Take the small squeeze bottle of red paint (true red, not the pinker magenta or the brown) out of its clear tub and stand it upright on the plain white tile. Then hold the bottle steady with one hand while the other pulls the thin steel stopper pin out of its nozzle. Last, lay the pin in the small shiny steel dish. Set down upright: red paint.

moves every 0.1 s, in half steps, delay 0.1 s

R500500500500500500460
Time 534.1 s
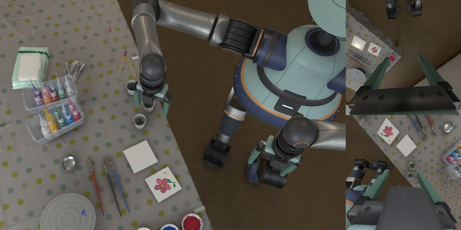C564 R498749383500600500407500536080e493710451 L579730331501600500594499465080e649680333

R491498503499504502460
R476492507494510505460
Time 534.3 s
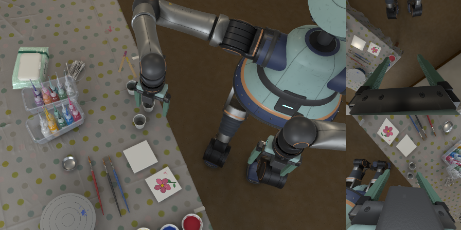C564 R497748384499600500407499537068e493710451 L579730331501600500594500465080e649680333

R458488512489516509460
R442484518487522513461
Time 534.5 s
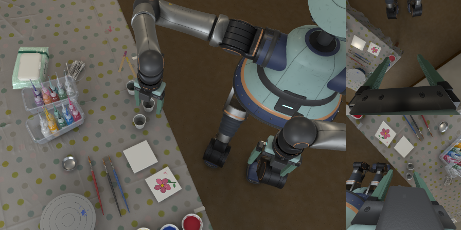C564 R493747385496600496410498542050e493714453 L579730331501600500594500465080e649680333

R432480521487526515500
R428478524487528515500
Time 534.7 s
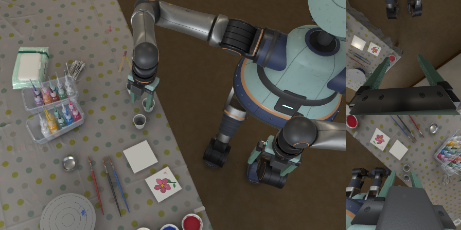C564 R486745388490599492414496552032e494718456 L579730331501600500594500465080e649680333

R428478524485528514500
R427478522484528516500e507518524
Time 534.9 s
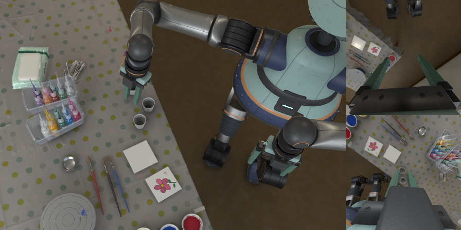C564 R478743390484598488421495561020e494721458 L579730331501600500594500465080e649680333

R428478524486528517500e509512523
R428478524486528517500e507514515
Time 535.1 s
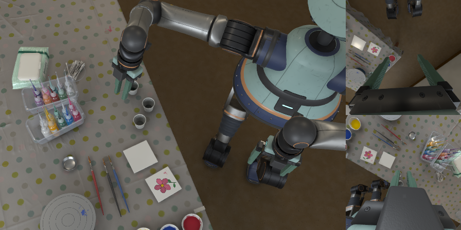C564 R470741393476596485428493569020e495722460 L579730331501600500594500465080e649680333

R428476524484528516500e507518512
R427478525484528516500e506516509
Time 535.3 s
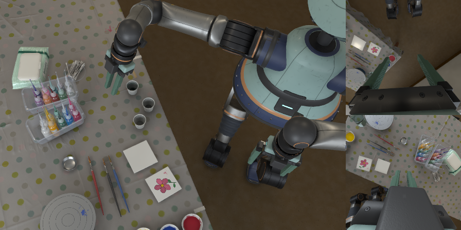C564 R462738396469593482437494577020e496724462 L579730331501600500594500465080e649680333

R430478525486526517500e507512512
R430478525486526517500e507504515
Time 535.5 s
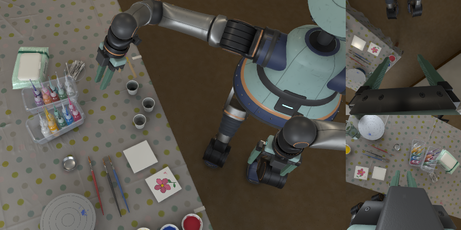C564 R455736399462590480445495583020e497726463 L579730331501600500594500465080e649680333

R430478525485528514500e505504511
R433478524485526514500e502504504
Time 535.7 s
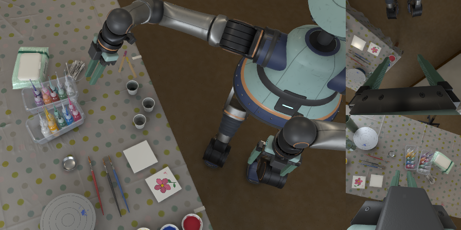C564 R447733402455587480454497589020e497726464 L579730331501600500594500465080e649680333

R445482520488522514500e502508501
R461486515492516509500e502502504
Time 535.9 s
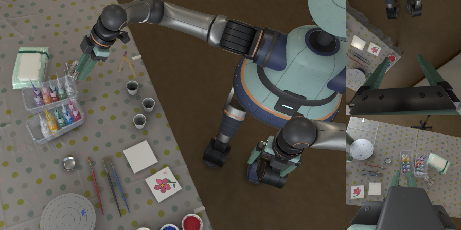C564 R441731405449584480462499593020e498727464 L579730331501600500594500465080e649680333

R477492509495510504500
hold
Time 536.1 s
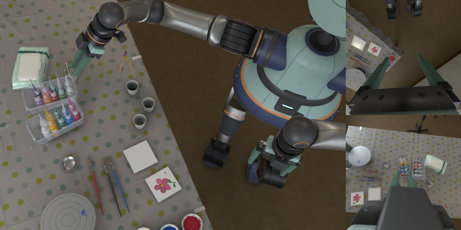C564 R438731406447582481466500594020e498726464 L579730331501600500594500465080e649680333

R498500499501500503500
R500500500
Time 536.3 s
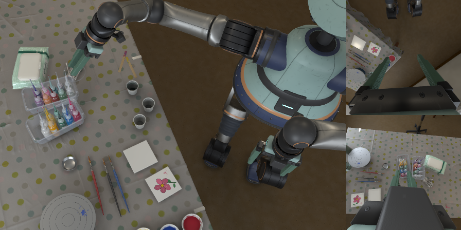C564 R438730406446582481467500594020e498726464 L579730331501600500594500465080e649680333

hold
R500502500 L500504500
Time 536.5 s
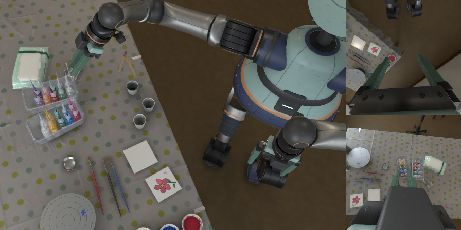C564 R438730406446582481466500594020e498726464 L579730331501600500594499465080e649680333

R500512500e499514497 L500512500e500512500
R500524500e499526497 L500522500e500524500
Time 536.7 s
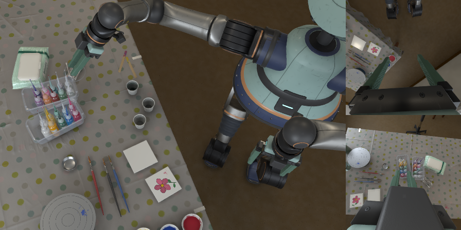C564 R438732406446582481466500594020e498727464 L579731331501600500594500465080e649681332

R500534500e500534500 L500532500e500534500
R500542500e502540501 L500542500e500540500
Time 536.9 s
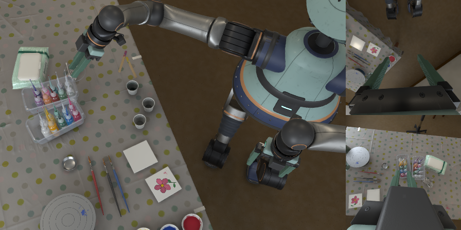C564 R438734406446582481466500594020e498729464 L579734331501600500594500465080e649682332

R500550500e502546504 L500552500e501546498
R500550500e501546503 L500550500e501546498
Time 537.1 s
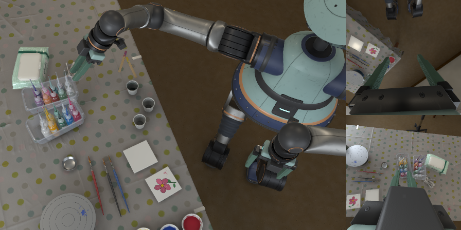C564 R438741406446582481466500594020e498736465 L579741331501600500594500465080e649689332

R500546500e500544500 L500546500e501544498
R500540500e498540499 L500538500e500540500
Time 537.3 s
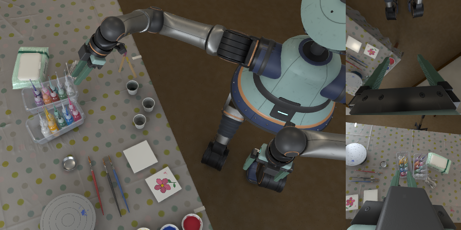C564 R438746406446582481466500594020e498741465 L579746331501600500594500465080e649694332

R500538500e500538500 L500538500e500540500
R500540500e500540500 L500540500e500540500
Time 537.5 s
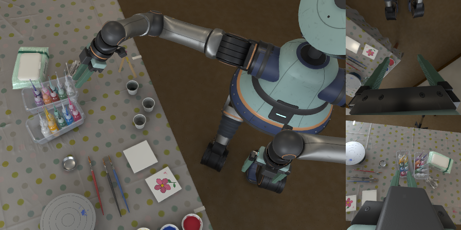C564 R438749406446582481466500594020e498744465 L579749331501600500594500465080e649697332

R500540500e498540499 L500540500e500540500
R500540500e500540500 L500538500e500540500
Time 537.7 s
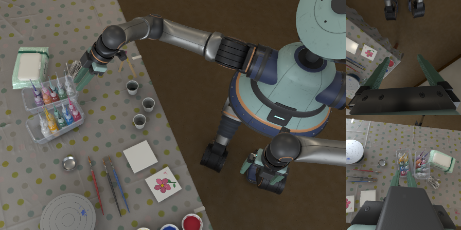C564 R438755406446582481466500594020e498750465 L579755331501600500594499465080e649703332

R500540500e500540500 L500540500e500540500
R500538500e498538499 L500538500e499538502
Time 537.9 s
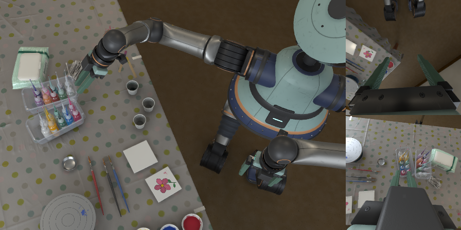C564 R438759406446582481466500594020e498755465 L579759331501600500594500465080e649708332

R500540500e500540500 L500540500e500540500
R500540500e500540500 L500540500e500540500
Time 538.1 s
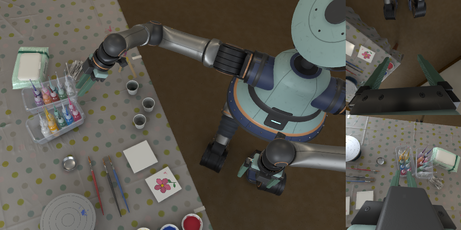C564 R438764406446582481466500594020e498759465 L579763331501600500594499465080e649712332

R500540500e500540500 L500542500e500540500
R500538500e498540499 L500538500e500540500
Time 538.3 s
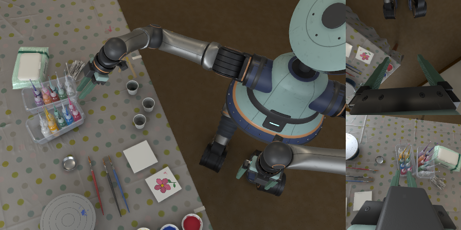C564 R438768406446582481466500594020e498763465 L579768331501600500594499465080e649716332

R500540500e498540499 L500538500e500540500
R500538500e500538500 L500538500e500540500
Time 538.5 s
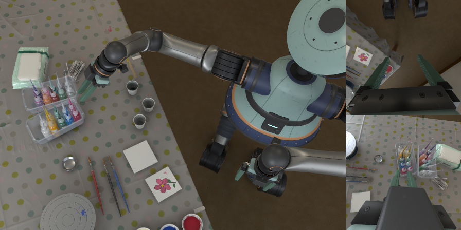C564 R438773406446582481466500594020e498768465 L579772331501600500594500465080e649721332

R500532500e498536496 L500534500e499536502
R500522500e496530495 L500524500e499530504
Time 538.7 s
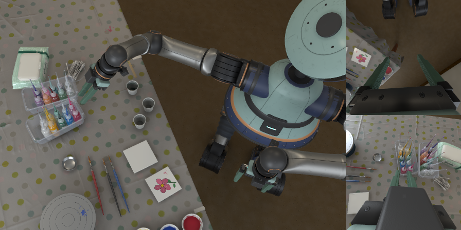C564 R438776406446582481466500594020e498772465 L579776331501600500594500465080e649725332

R500512500e498516496 Le498516503
L500502500
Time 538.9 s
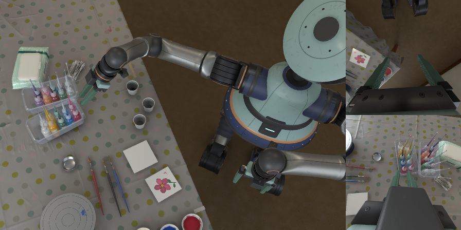C564 R438778406446582481466500594020e498774464 L579777331501600500594499465080e649727333

hold
hold
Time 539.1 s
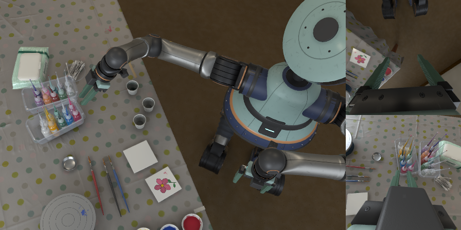C564 R438778406446582481466500594020e498774464 L579777331501600500594500465080e649727333

hold
R490514500
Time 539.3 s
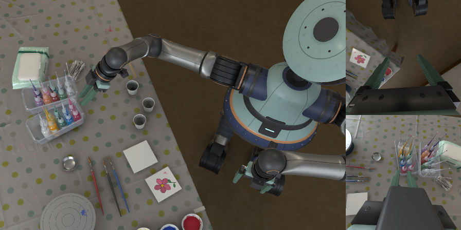C564 R438778406446582481466500594020e498774464 L579777331501600500594499465080e649727333

R481530499
R476540500
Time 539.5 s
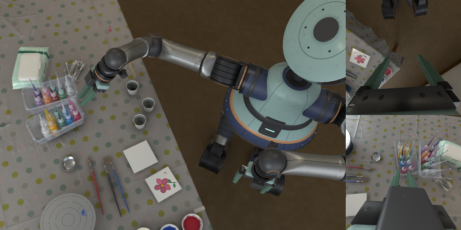C564 R436781406446582481466500594020e498775465 L579778331501600500594499465080e649727333

R474540499498500499500
R473540496
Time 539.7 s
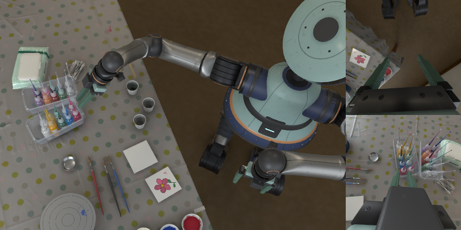C564 R433785406446582481467500594020e499775466 L579778331501600500594500465080e649727333

R477536494
R481530492
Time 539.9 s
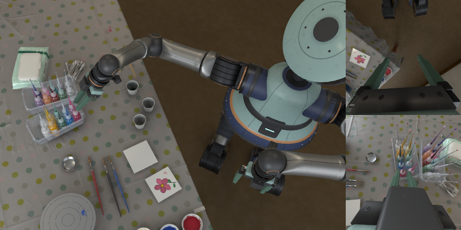C564 R430789405446582481466500594020e499776466 L579778331501600500594500465080e649727333

R485524494
R492512497
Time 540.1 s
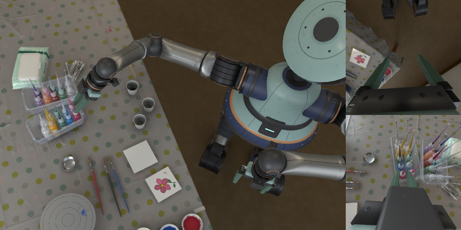C564 R428792405446582481467500594020e499775466 L579778331501600500594500465080e649727333

hold
R500500500
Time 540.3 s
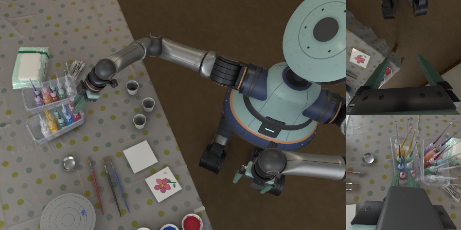C564 R428793404446582481466500594020e499775466 L579778331501600500594500465080e649727333

R500500500500500500497
hold
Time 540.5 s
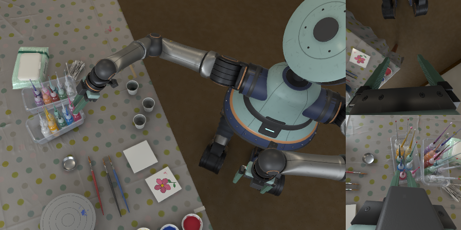C564 R428793404446582481466500594018e499775466 L579778331501600500594500465080e649727333

R500500500500500500497
hold
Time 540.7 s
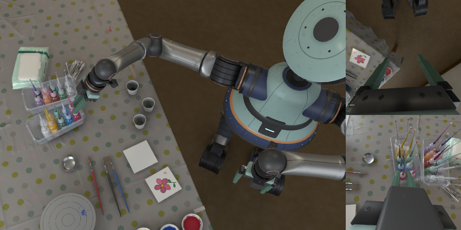C564 R428793404446582481466500594014e499775466 L579778331501600500594500465080e649727333

R500500500500500500497
hold
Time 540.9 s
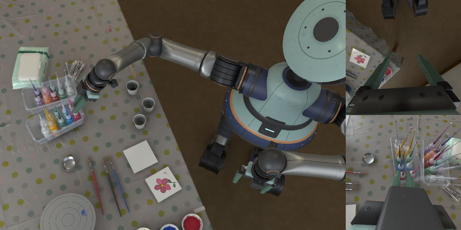C564 R428793404446582480466500594011e499775466 L579778331501600500594500465080e649727333

R500500500500500500497
hold
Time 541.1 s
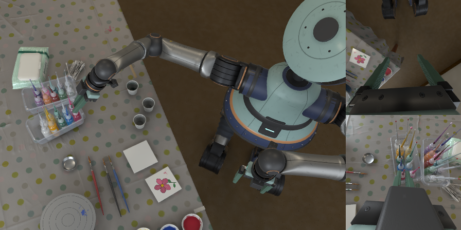C564 R428793404446582480466500594007e499775466 L579778331501600500594499465080e649727333

R500500500500500500497
hold
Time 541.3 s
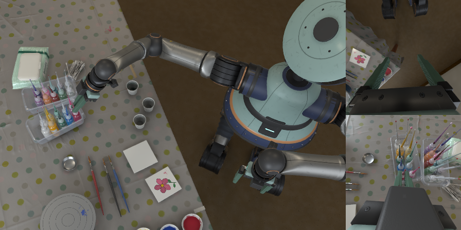C564 R428793404446582481466500594006e499775466 L579778331501600500594499465080e649727333

hold
R500500500500500500507
hold
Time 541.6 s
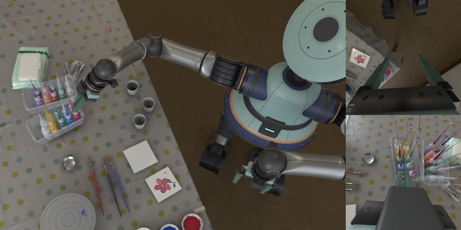C564 R428793404446582481466500594006e499775466 L579778331501600500594499465080e649727333

hold
hold
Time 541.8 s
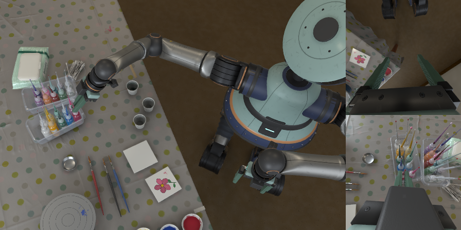C564 R428793404446582481466500594006e499775466 L579778331501600500594499465080e649727333

hold
R500478500 L492502504505494503475
R500456500 L482506512511488505500
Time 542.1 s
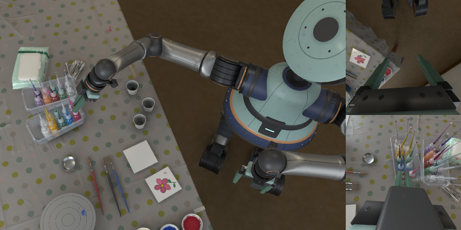C564 R428791405446582481466500594006e498775466 L578778331500600502594501466075e649727332

R500442500 L474508516518482510500
R500438500 L468510519521478512500
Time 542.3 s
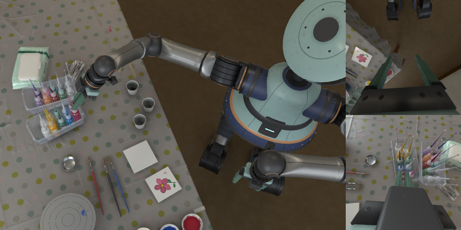C564 R428785405446582480466501594006e497772464 L575779333496600508596506473057e648729332

R501436498 L465510522523476513500
R502436497502500501500 L463510523523476513500
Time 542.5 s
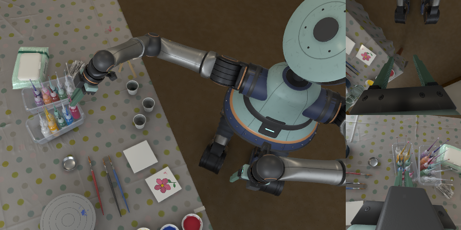C564 R428778404447582480466501594006e496769461 L572780335491598516598512483055e648732331

R517440490502496501500 L463510523523476516500
R532448481500492500500 L462510520523474516500
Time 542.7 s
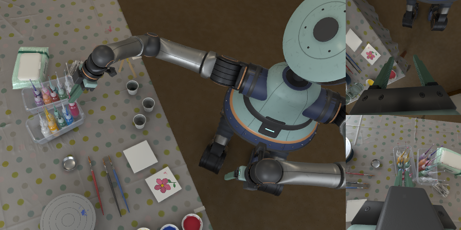C564 R429771403447582480465500594006e495766459 L567781338484596523598518493055e648734329

R552468470500486500500 L462510520524474514500
R565490462500482500500 L461510522524476514500
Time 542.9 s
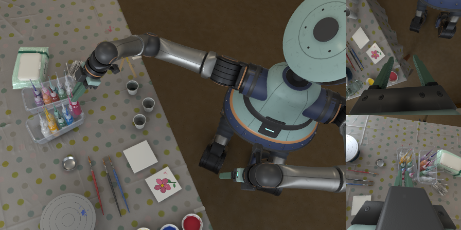C564 R435767400448582477461500592006e494765458 L563782340476593529597524505055e648737328

R571502459500480500500 L462510520524476514500
R574506459500480500500 L462510520523474513500
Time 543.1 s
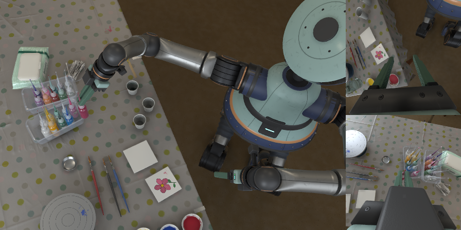C564 R442767396449582474454500589006e495766459 L559783343469588535595528516055e648740326

R574506459501480498500 L462508520523474513500e511518491
R573506458499480497500 L463506518524476514500
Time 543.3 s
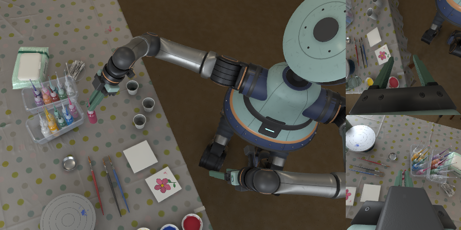C564 R448767392450582471449499586006e495766459 L556784344463585538592529525055e649741326

R574506456499480497500 L463508518524476514500
R574506459500480500500 L462508517523474516500
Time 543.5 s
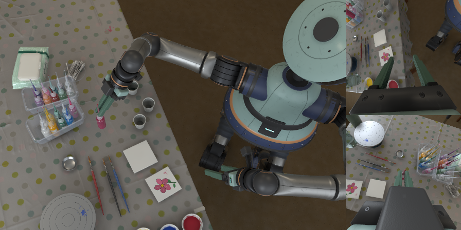C564 R458768386453582466441500581006e495765459 L551785347453577542587531539055e650745324

R573504460500478500500 L462508517521474515500
R573504458501478498500 L462508517523476513500
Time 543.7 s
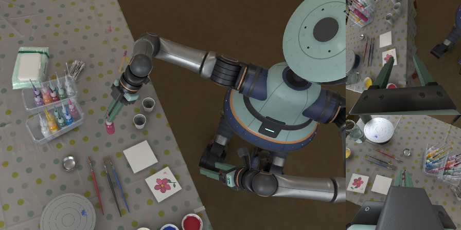C564 R466768382456582463435499576006e494765458 L546786349444571543580532550055e651748323

R573504458499480497500 L463506518523476513500
R573506460498480499500 L463508516524476514500
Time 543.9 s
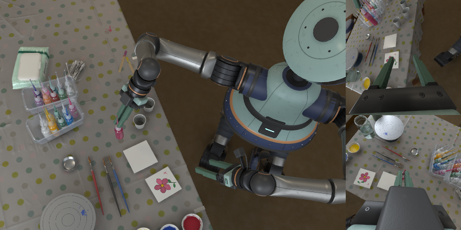C564 R474769377459582460429500571006e494763456 L542787351437564544574531560055e651750322

R570508461500480500500 L464506514524476514500
R569512460501482498500 L464508514523474513500
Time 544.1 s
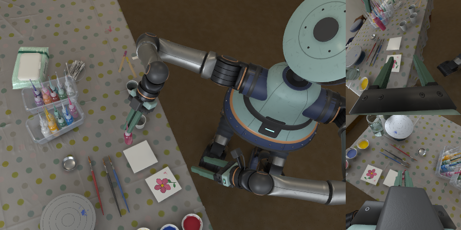C564 R482769372462582457424500565006e493762455 L538787353430557544566528569055e651753322

R565520465501484498500 L463508516521474515500
R556530471500484500500 L463506516523476516500
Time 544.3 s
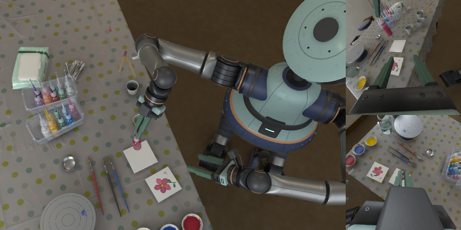C564 R489771368465582455421499561006e493760452 L534788355423549541557526578055e651755322

R542540478500486500500 L464506514524476514500
R530546484498492499500 L464508514523474513500
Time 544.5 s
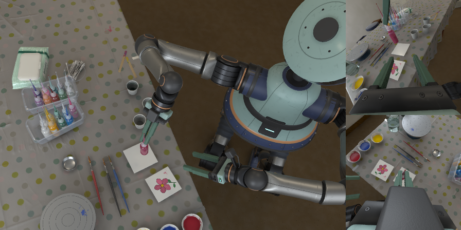C564 R494776365467582453417499556006e493760452 L530789356417542538549521585055e650756322

R518550491499496497500 L463506516523474513500
R511548495 L463506516524474514500
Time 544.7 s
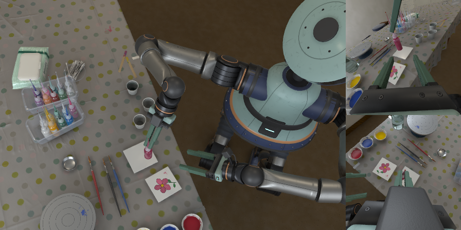C564 R496781364468582452416500555006e493761453 L526790358412534532539515591055e647753323

R504542498500498500500 L462508513524476514500
R500536500 L458514512521476515500e445482530
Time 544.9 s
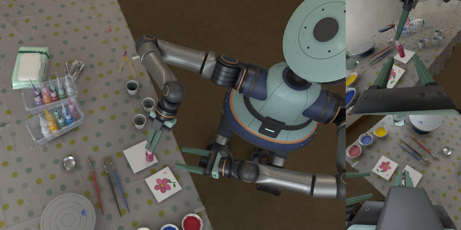C564 R497786363469582452416500555006e493763454 L522791360408527527530508595055e642749326

R499522502 L446530512517480511500
L439544512512486508500
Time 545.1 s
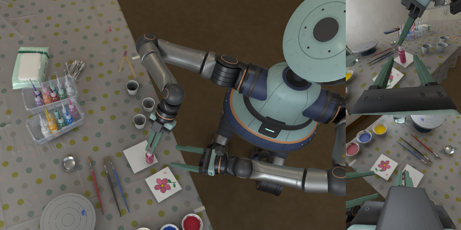C564 R496789364469582452416500554006e494764455 L516794361405521521522503597055e635750330

R500500500 L450542509507492505500
L465532505
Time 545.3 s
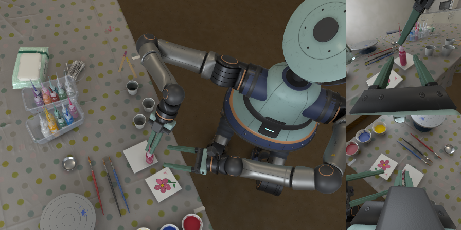C564 R496789364469582452416500554006e494764455 L510799362404519519519500598055e630756332

L483514503
L494504501
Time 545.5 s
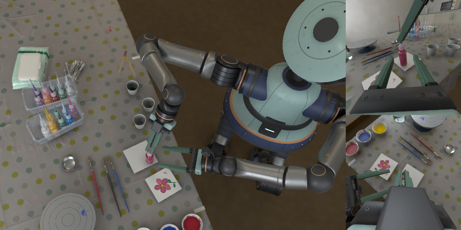C564 R496789364469582452416500554006e494764455 L508801363404519518519500598055e628758333

hold
hold
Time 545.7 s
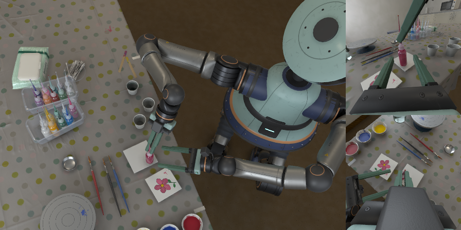C564 R496789364469582452416500554006e494764455 L508801363404519518519500598055e628759333

hold
R496500502
R492502504
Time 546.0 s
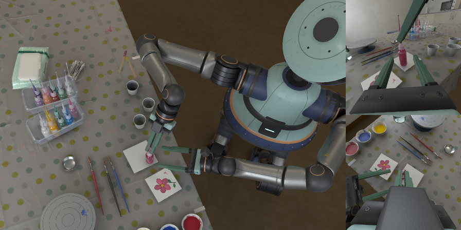C564 R496789364469582452416500554006e494764456 L508801363404519518519500598055e628758333

R491502506
R491502506
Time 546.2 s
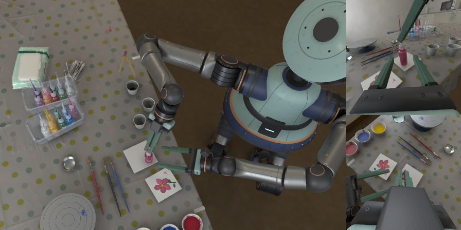C564 R495789364469582452416500554006e494764457 L508801363404519518519500598055e628758333

R491502506
R490502508
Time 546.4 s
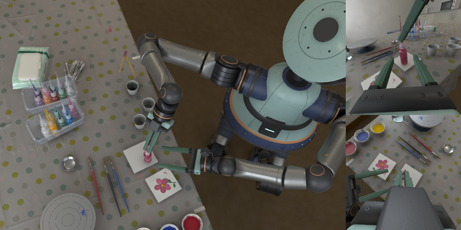C564 R494789365469582452416500554006e494765458 L508801363404519518519500598055e628758333

R491502506
R496504502
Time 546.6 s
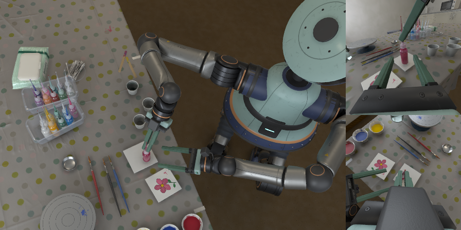C564 R493789366469582452416500554006e495766459 L508801363404519518519500598055e628758333

R500506500
R500506500
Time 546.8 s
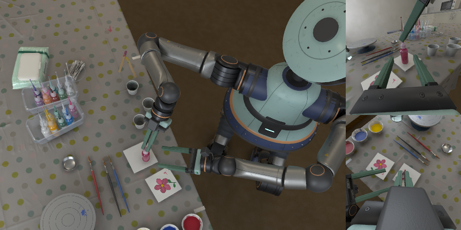C564 R493790366469582452416500554006e495766459 L508801363404519518519500598055e628758333

R500506500
R500506500
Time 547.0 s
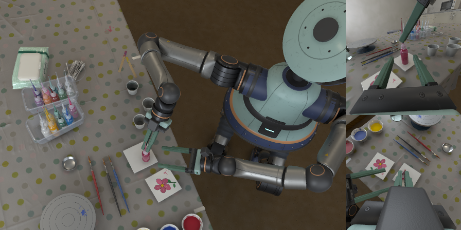C564 R493791366468582452416500554006e495766459 L508801363404519518519500598055e628758333

R500500500
hold
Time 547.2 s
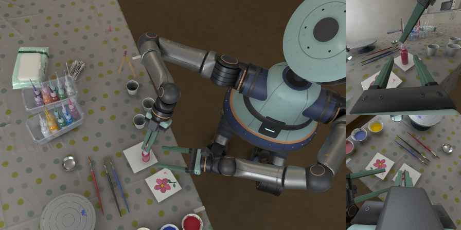C564 R493791366468582452416500554006e495766459 L508801363404519518519500598055e628758333

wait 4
R500500500500500500514
hold
hold
hold
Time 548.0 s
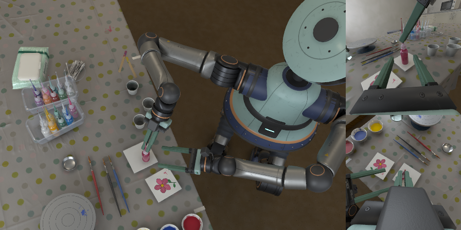C564 R493791366469582452416500554006e495766459 L508801363404519518519500598055e628758333

hold
hold
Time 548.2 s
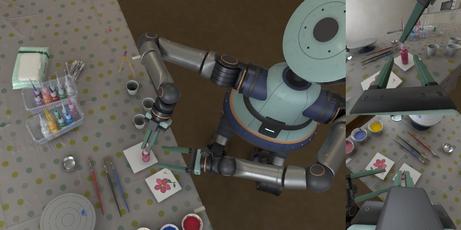C564 R493791366469582452416500554014e495766459 L508801363404519518519500598055e628758333

hold
hold
R502482501 L486504503
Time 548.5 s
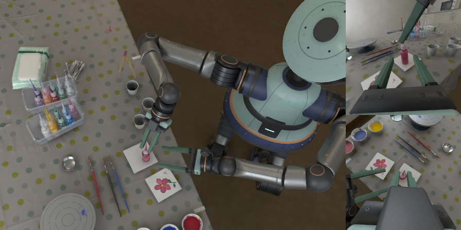C564 R493791366469582452416500554020e495766459 L508801363404519518519500598055e628758333

R503462502 L471508507
R502454504 L462512510
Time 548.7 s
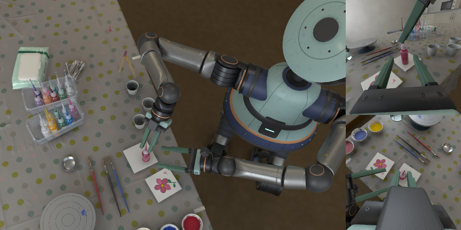C564 R493788366469582452416500554020e494765458 L506802363404519518519500598055e626761335

R501452503 L460514509
R502456501 L458512508
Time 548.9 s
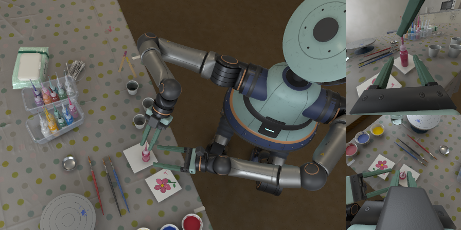C564 R493783367469582452416500554020e494764456 L502803364404519519519500598055e622765337

R502466501 L460510509500498500497
R502480501 L466510508
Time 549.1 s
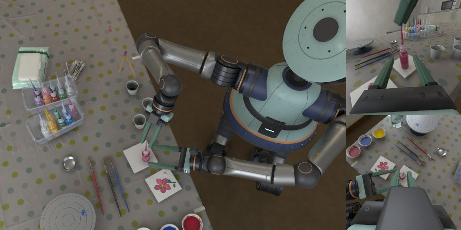C564 R494779367469582452416500554020e494763455 L498804365404519519519500598055e621767339

L472508505500500500497e488548518
L486506500e496540509
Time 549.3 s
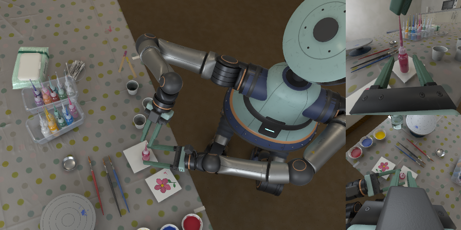C564 R494776367469582452416500554020e493762454 L493805366403519518518500598049e618773342

L496502499500500500497e501514503
L500498500500500500500
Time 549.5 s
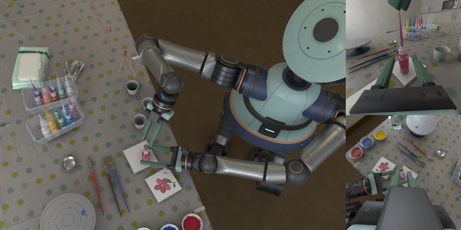C564 R494776367469582452416500554020e493762454 L492805366404519518519500598046e618775343

hold
L500500500
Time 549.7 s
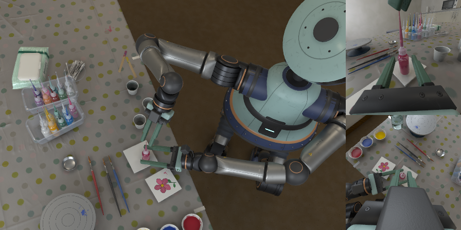C564 R494777367469582452416500554020e493762454 L492806366404519518519500598046e618775343

L502500501500500500497
hold
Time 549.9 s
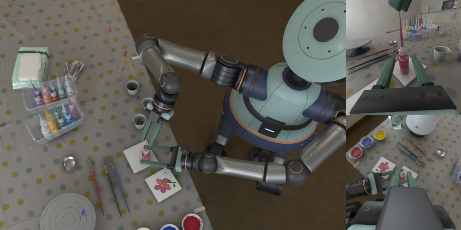C564 R494776367469582452416500554020e493762454 L492806366404519518519500598043e618775343

L500500500500500500497
hold
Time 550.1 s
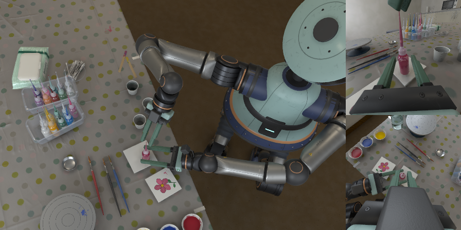C564 R494776367469582452416500554020e493762454 L492805366404519518519500598040e618775343

L500500500500500500497
L500500500
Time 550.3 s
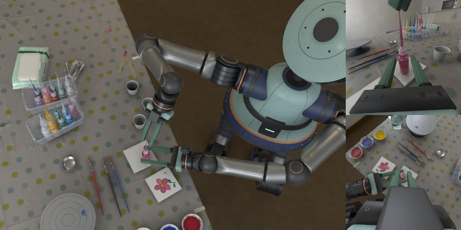C564 R494776367469582452416500554020e493762454 L492806366404519518519500598037e618775343

L500500500500500500497
hold
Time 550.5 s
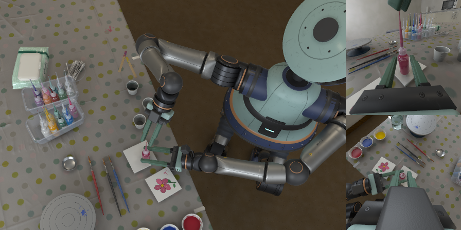C564 R494776367469582452416500554020e493762454 L492806366404519518519500598034e618775343

L500500500500500500497
hold
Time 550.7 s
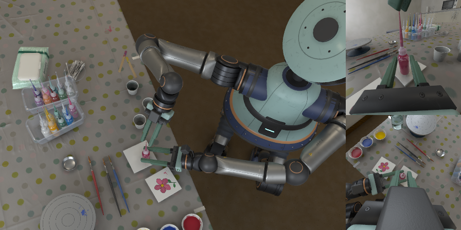C564 R494776367469582452416500554020e493762454 L492805366404519518519500598031e618775343

L500500500500500500497
hold
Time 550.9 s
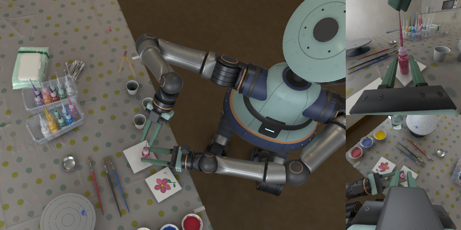C564 R494776367469582452416500554020e493762454 L492806366404519518519500598028e618775343

L500500500500500500497
hold
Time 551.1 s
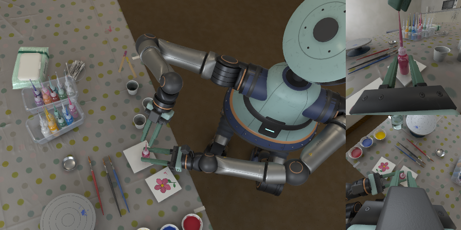C564 R494776367469582452416500554020e493762454 L492806366404519518519500598028e618775343

L500500500500500500497
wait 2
R498500499
R497498498500500500497
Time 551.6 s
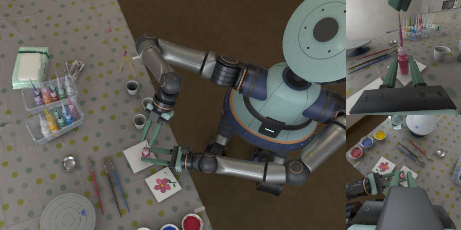C564 R494776367469582452416500554020e493762454 L492806366404519518519500598028e618775343

hold
R500500500500500500497
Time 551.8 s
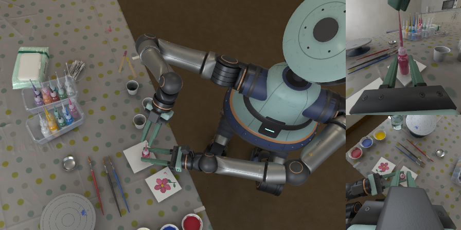C564 R494776366469582452416500554017e493762454 L492806366404519518519500598028e618775343

hold
R499500502500500500497
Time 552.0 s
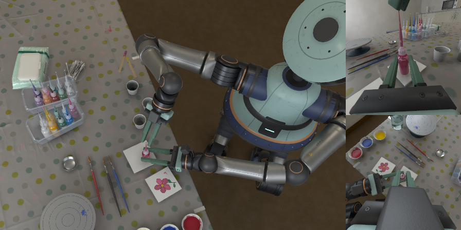C564 R494776367469582452416500554015e493762454 L492806366404519518519500598028e618775343

hold
R500500500500500500497
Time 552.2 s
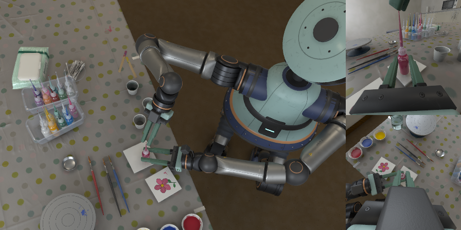C564 R493776367469582452416500554012e493762454 L492806366404519518519500598028e618775343

hold
R500500500500500500497
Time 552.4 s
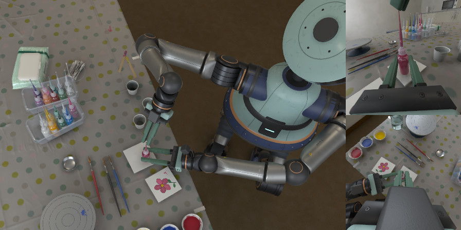C564 R493776367469582452416500554007e493762454 L492806366404519518519500598028e618775343

R500500500
hold
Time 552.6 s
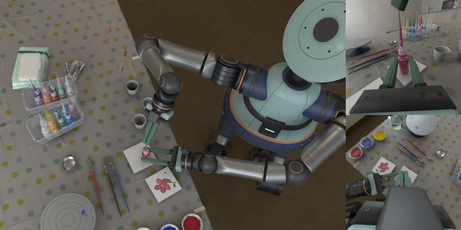C564 R494776367469582452416500554002e493762454 L492806366404519518519500598028e618775343

R500494500 L500502500
R500486500
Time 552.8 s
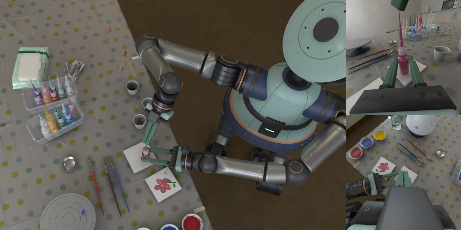C564 R494776367469582452416500554002e493762454 L492806366404519518519500598028e618775343

R500482500
R500478500
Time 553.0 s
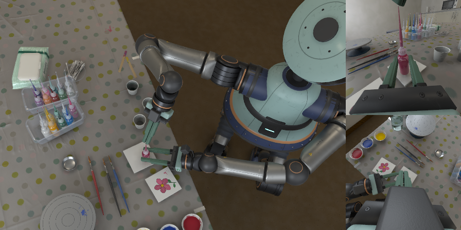C564 R494774367469582452416500554002e493761453 L492806366404519518519500598028e618775343

R500468500
R498460499
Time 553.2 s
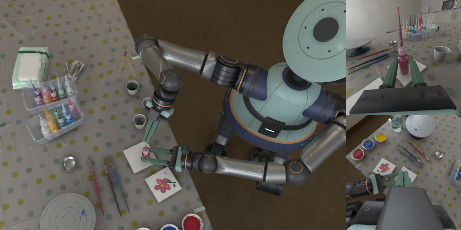C564 R494772367469582452416500554002e493761453 L492806366404519518519500598028e618775343

R498462499
R500468500
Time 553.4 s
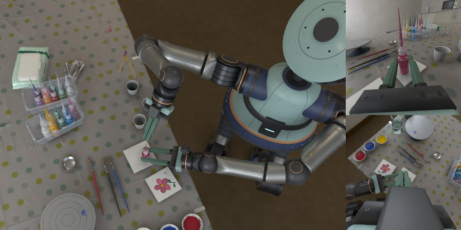C564 R494766367469582452416500554002e492758450 L492806366404519518519500598028e618775343

R500482500
hold
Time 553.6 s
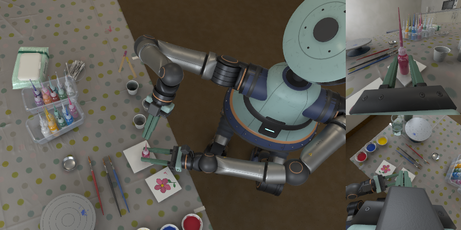C564 R494764367469582452416500554002e492757449 L492806366403519518519500598028e618775343

hold
R475506498501506498500 L500504500500500500532
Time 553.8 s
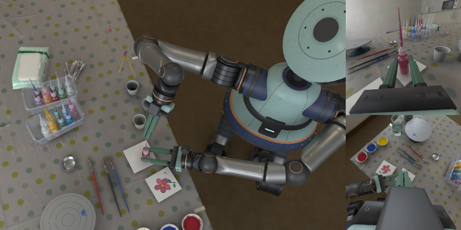C564 R494764367469582452416500554002e492757449 L492806366403519518519500598028e618775343

R450514495504512498500
R425524493506518495500
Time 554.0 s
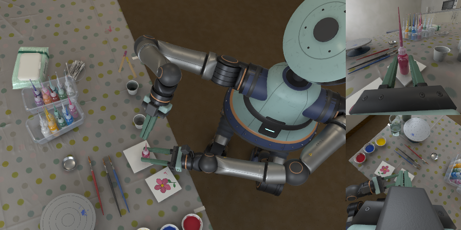C564 R488765366468583454418500558002e492757448 L492806367404519518519500598038e618776343

R409528491506522492500 L501496498500500500540
R399530492506524492500 L514490497500500500533
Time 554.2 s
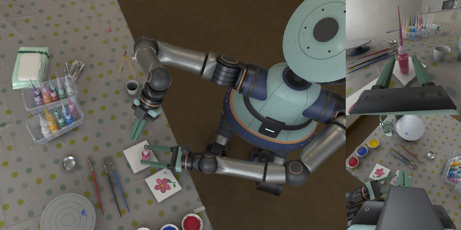C564 R479768366467585459423502564002e492758448 L492806366404519518519500598056e618775343

R396532492507526493500 L529486496
R397530491506526495500e498484474 L542480492
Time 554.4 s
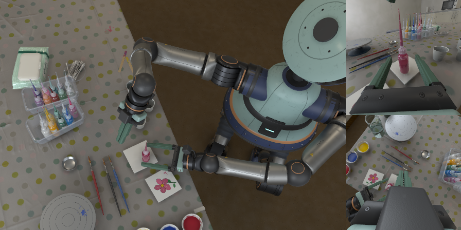C564 R467772365467587465430502571002e491758445 L495804366403519518518500598074e620771340

R395532491506526495500e497482469 L553476490
R397528491506526495500 L557474491
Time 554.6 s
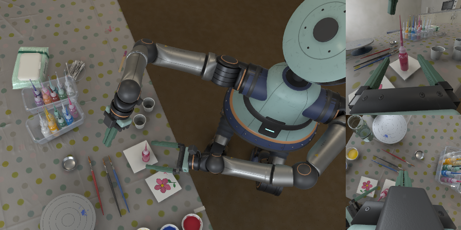C564 R459774364466589469435502576002e491756444 L500803365403519518518500598080e621769338

R397532491507526493500 L557472491
R399534492507526493500 L554474491
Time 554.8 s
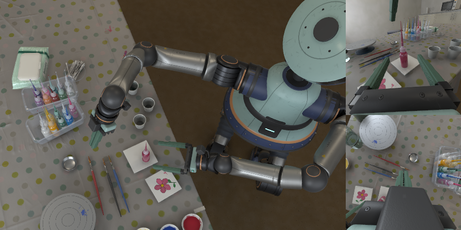C564 R448778364467591475443502582002e491755440 L506800364403519518518500598080e626762334

R406538492506524495500 L546478493
R424548491505520496500 L535484495
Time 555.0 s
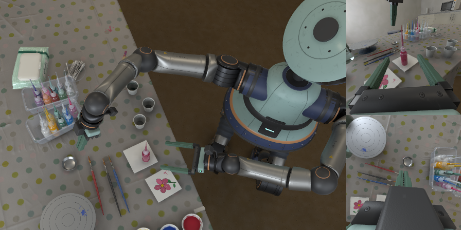C564 R435783363468593482453501588002e491752429 L513796362403519518518500598080e632756330

R440562493504514498500 L524488497
R462568496503510499500 L511494498
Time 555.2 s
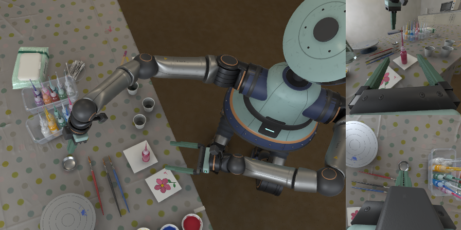C564 R428790362469594485458500591002e492753423 L516795362403519518518500598080e635754329

R479568498
R491560499
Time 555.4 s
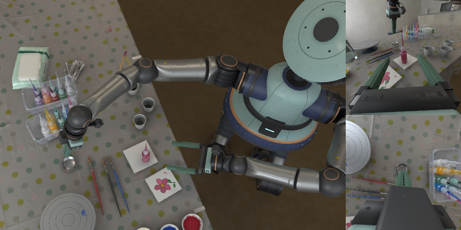C564 R426797362468594487460499592002e491755422 L516795362404519518518500598080e635754329

R498544499 L500500500
R501524498
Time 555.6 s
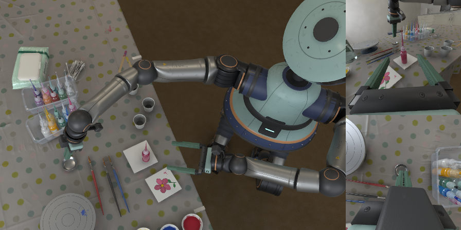C564 R425803362468594487460499592002e491757423 L516795362404519518518500598080e635754329

hold
hold
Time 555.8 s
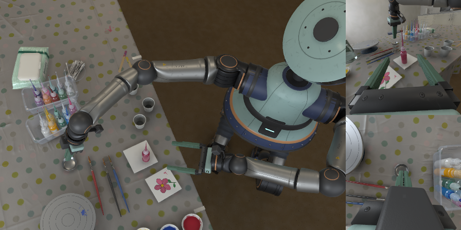C564 R425803362468594487460499592002e491758423 L516795362404519518518500598080e635754329

hold
R503510499
R507522497
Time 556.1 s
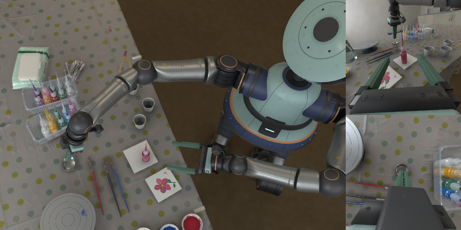C564 R425804362468594487460499592002e491758423 L516795362404519518518500598080e635754329

R507526497
R505524496
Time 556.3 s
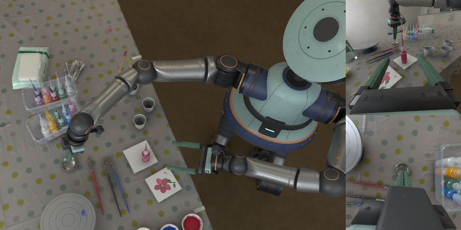C564 R426806361468594487460499592002e491759424 L516795362404519518518500598080e635754329

R498516496
R492510494
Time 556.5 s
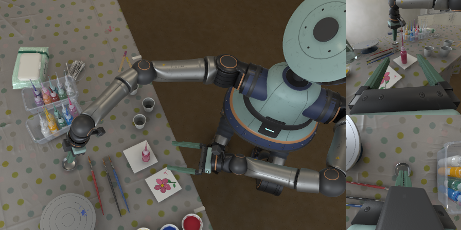C564 R426808361468594487460499592002e491759424 L516795362404519518518500598080e635754329

R489510495
R489508495
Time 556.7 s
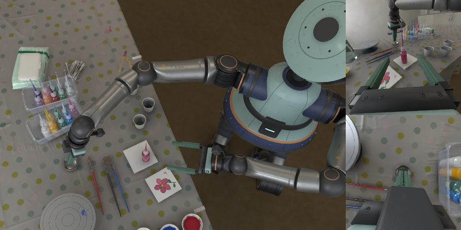C564 R425809361468594487460499592002e491760422 L516795362403519518518500598080e635754329

R489508495
R491510496
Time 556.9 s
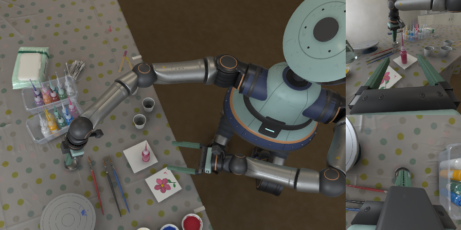C564 R424810360468594487460499592002e491760421 L516795362403519518518500598080e635754329

R492510494
R492510494500500500507
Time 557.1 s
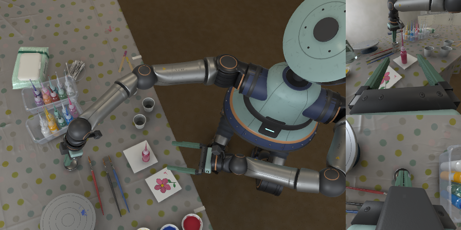C564 R423811360468594487460499592002e491760418 L516795362403519518518500598080e635754329

hold
hold
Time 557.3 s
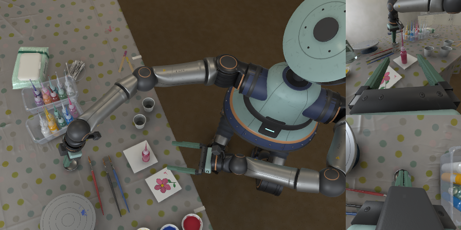C564 R422812359468594487460499592007e492761417 L516795362404519518518500598080e635754329

hold
R500496500
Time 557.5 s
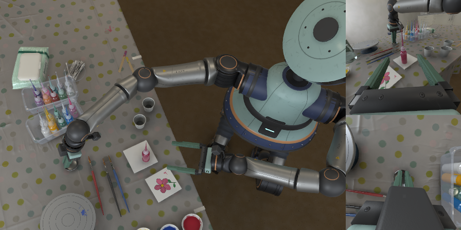C564 R422812359468594487460499592007e492761417 L516795362404519518518500598080e635754329

R500480500
R500462500
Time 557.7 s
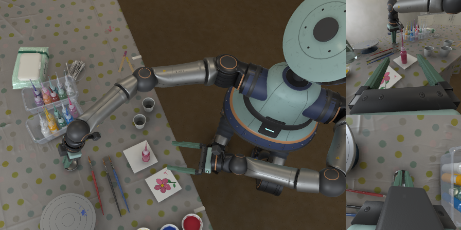C564 R422812359468594487460499592007e492760417 L516795362404519518518500598080e635754329

R500446500
R498438499
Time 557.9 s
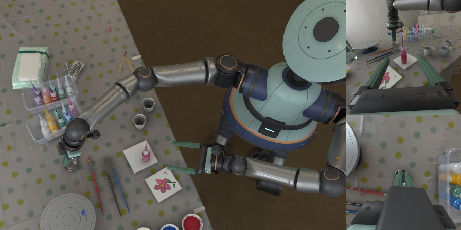C564 R422807359468594487460500592007e492758417 L516795362404519518518500598080e635754329

R498434499
R500434500
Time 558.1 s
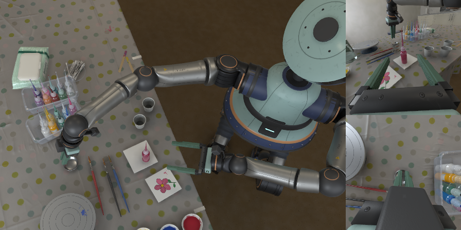C564 R422800359468594486460500592007e493755414 L516795362403519518518500598080e635754329

R499436502
R500438500500502500538
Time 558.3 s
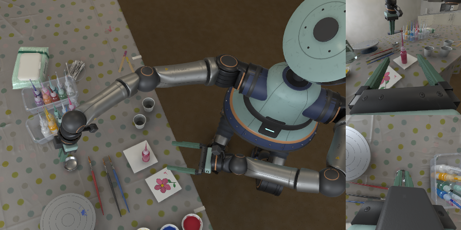C564 R422792359468594486460500592007e494752412 L516795362403519518518500598080e635754329

R500448500
R499462502502500501500
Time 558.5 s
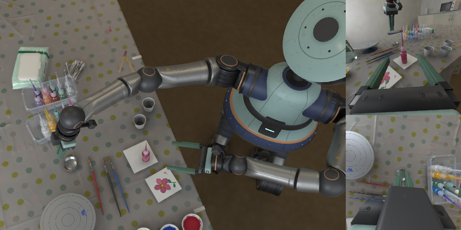C564 R423786359469594486461500592013e496748409 L516795362403519518518500598080e635754329

R497482501
hold
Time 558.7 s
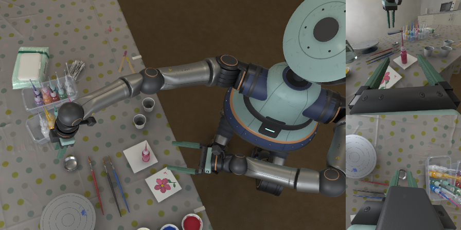C564 R422782359469594487460500592031e497747406 L516795362403519518518500598080e635754329

hold
hold
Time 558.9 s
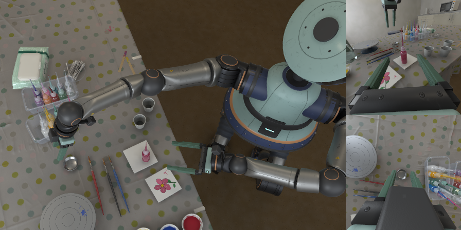C564 R422782359468594487460500592045e497747406 L516795362403519518518500598080e635754329

R500500500
hold
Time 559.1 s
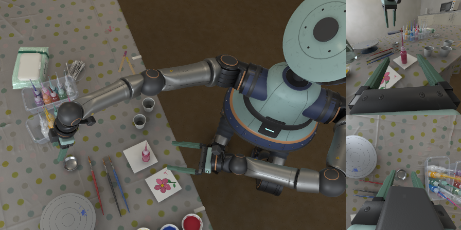C564 R422782359468594487460500592045e497747406 L516795362404519518518500598080e635754329

hold
hold
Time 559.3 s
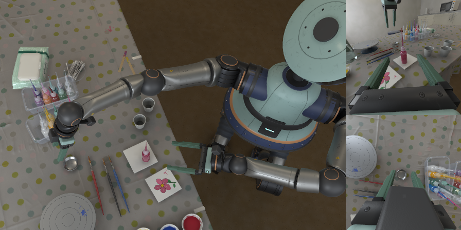C564 R422782359468594487460499592045e497747406 L516795362404519518518500598080e635754329

hold
hold
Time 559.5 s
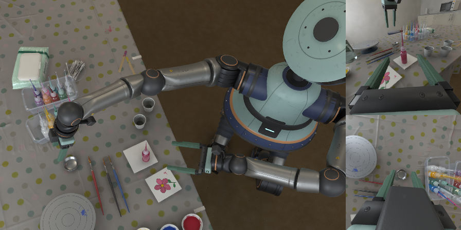C564 R422782359468594487460499592045e497747406 L516795362404519518518500598080e635754329

hold
hold
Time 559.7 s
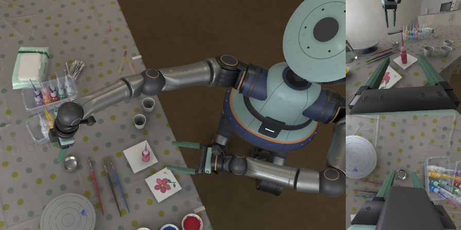C564 R422782359468594487460499592045e497747406 L516795362404519518518500598080e635754329

done
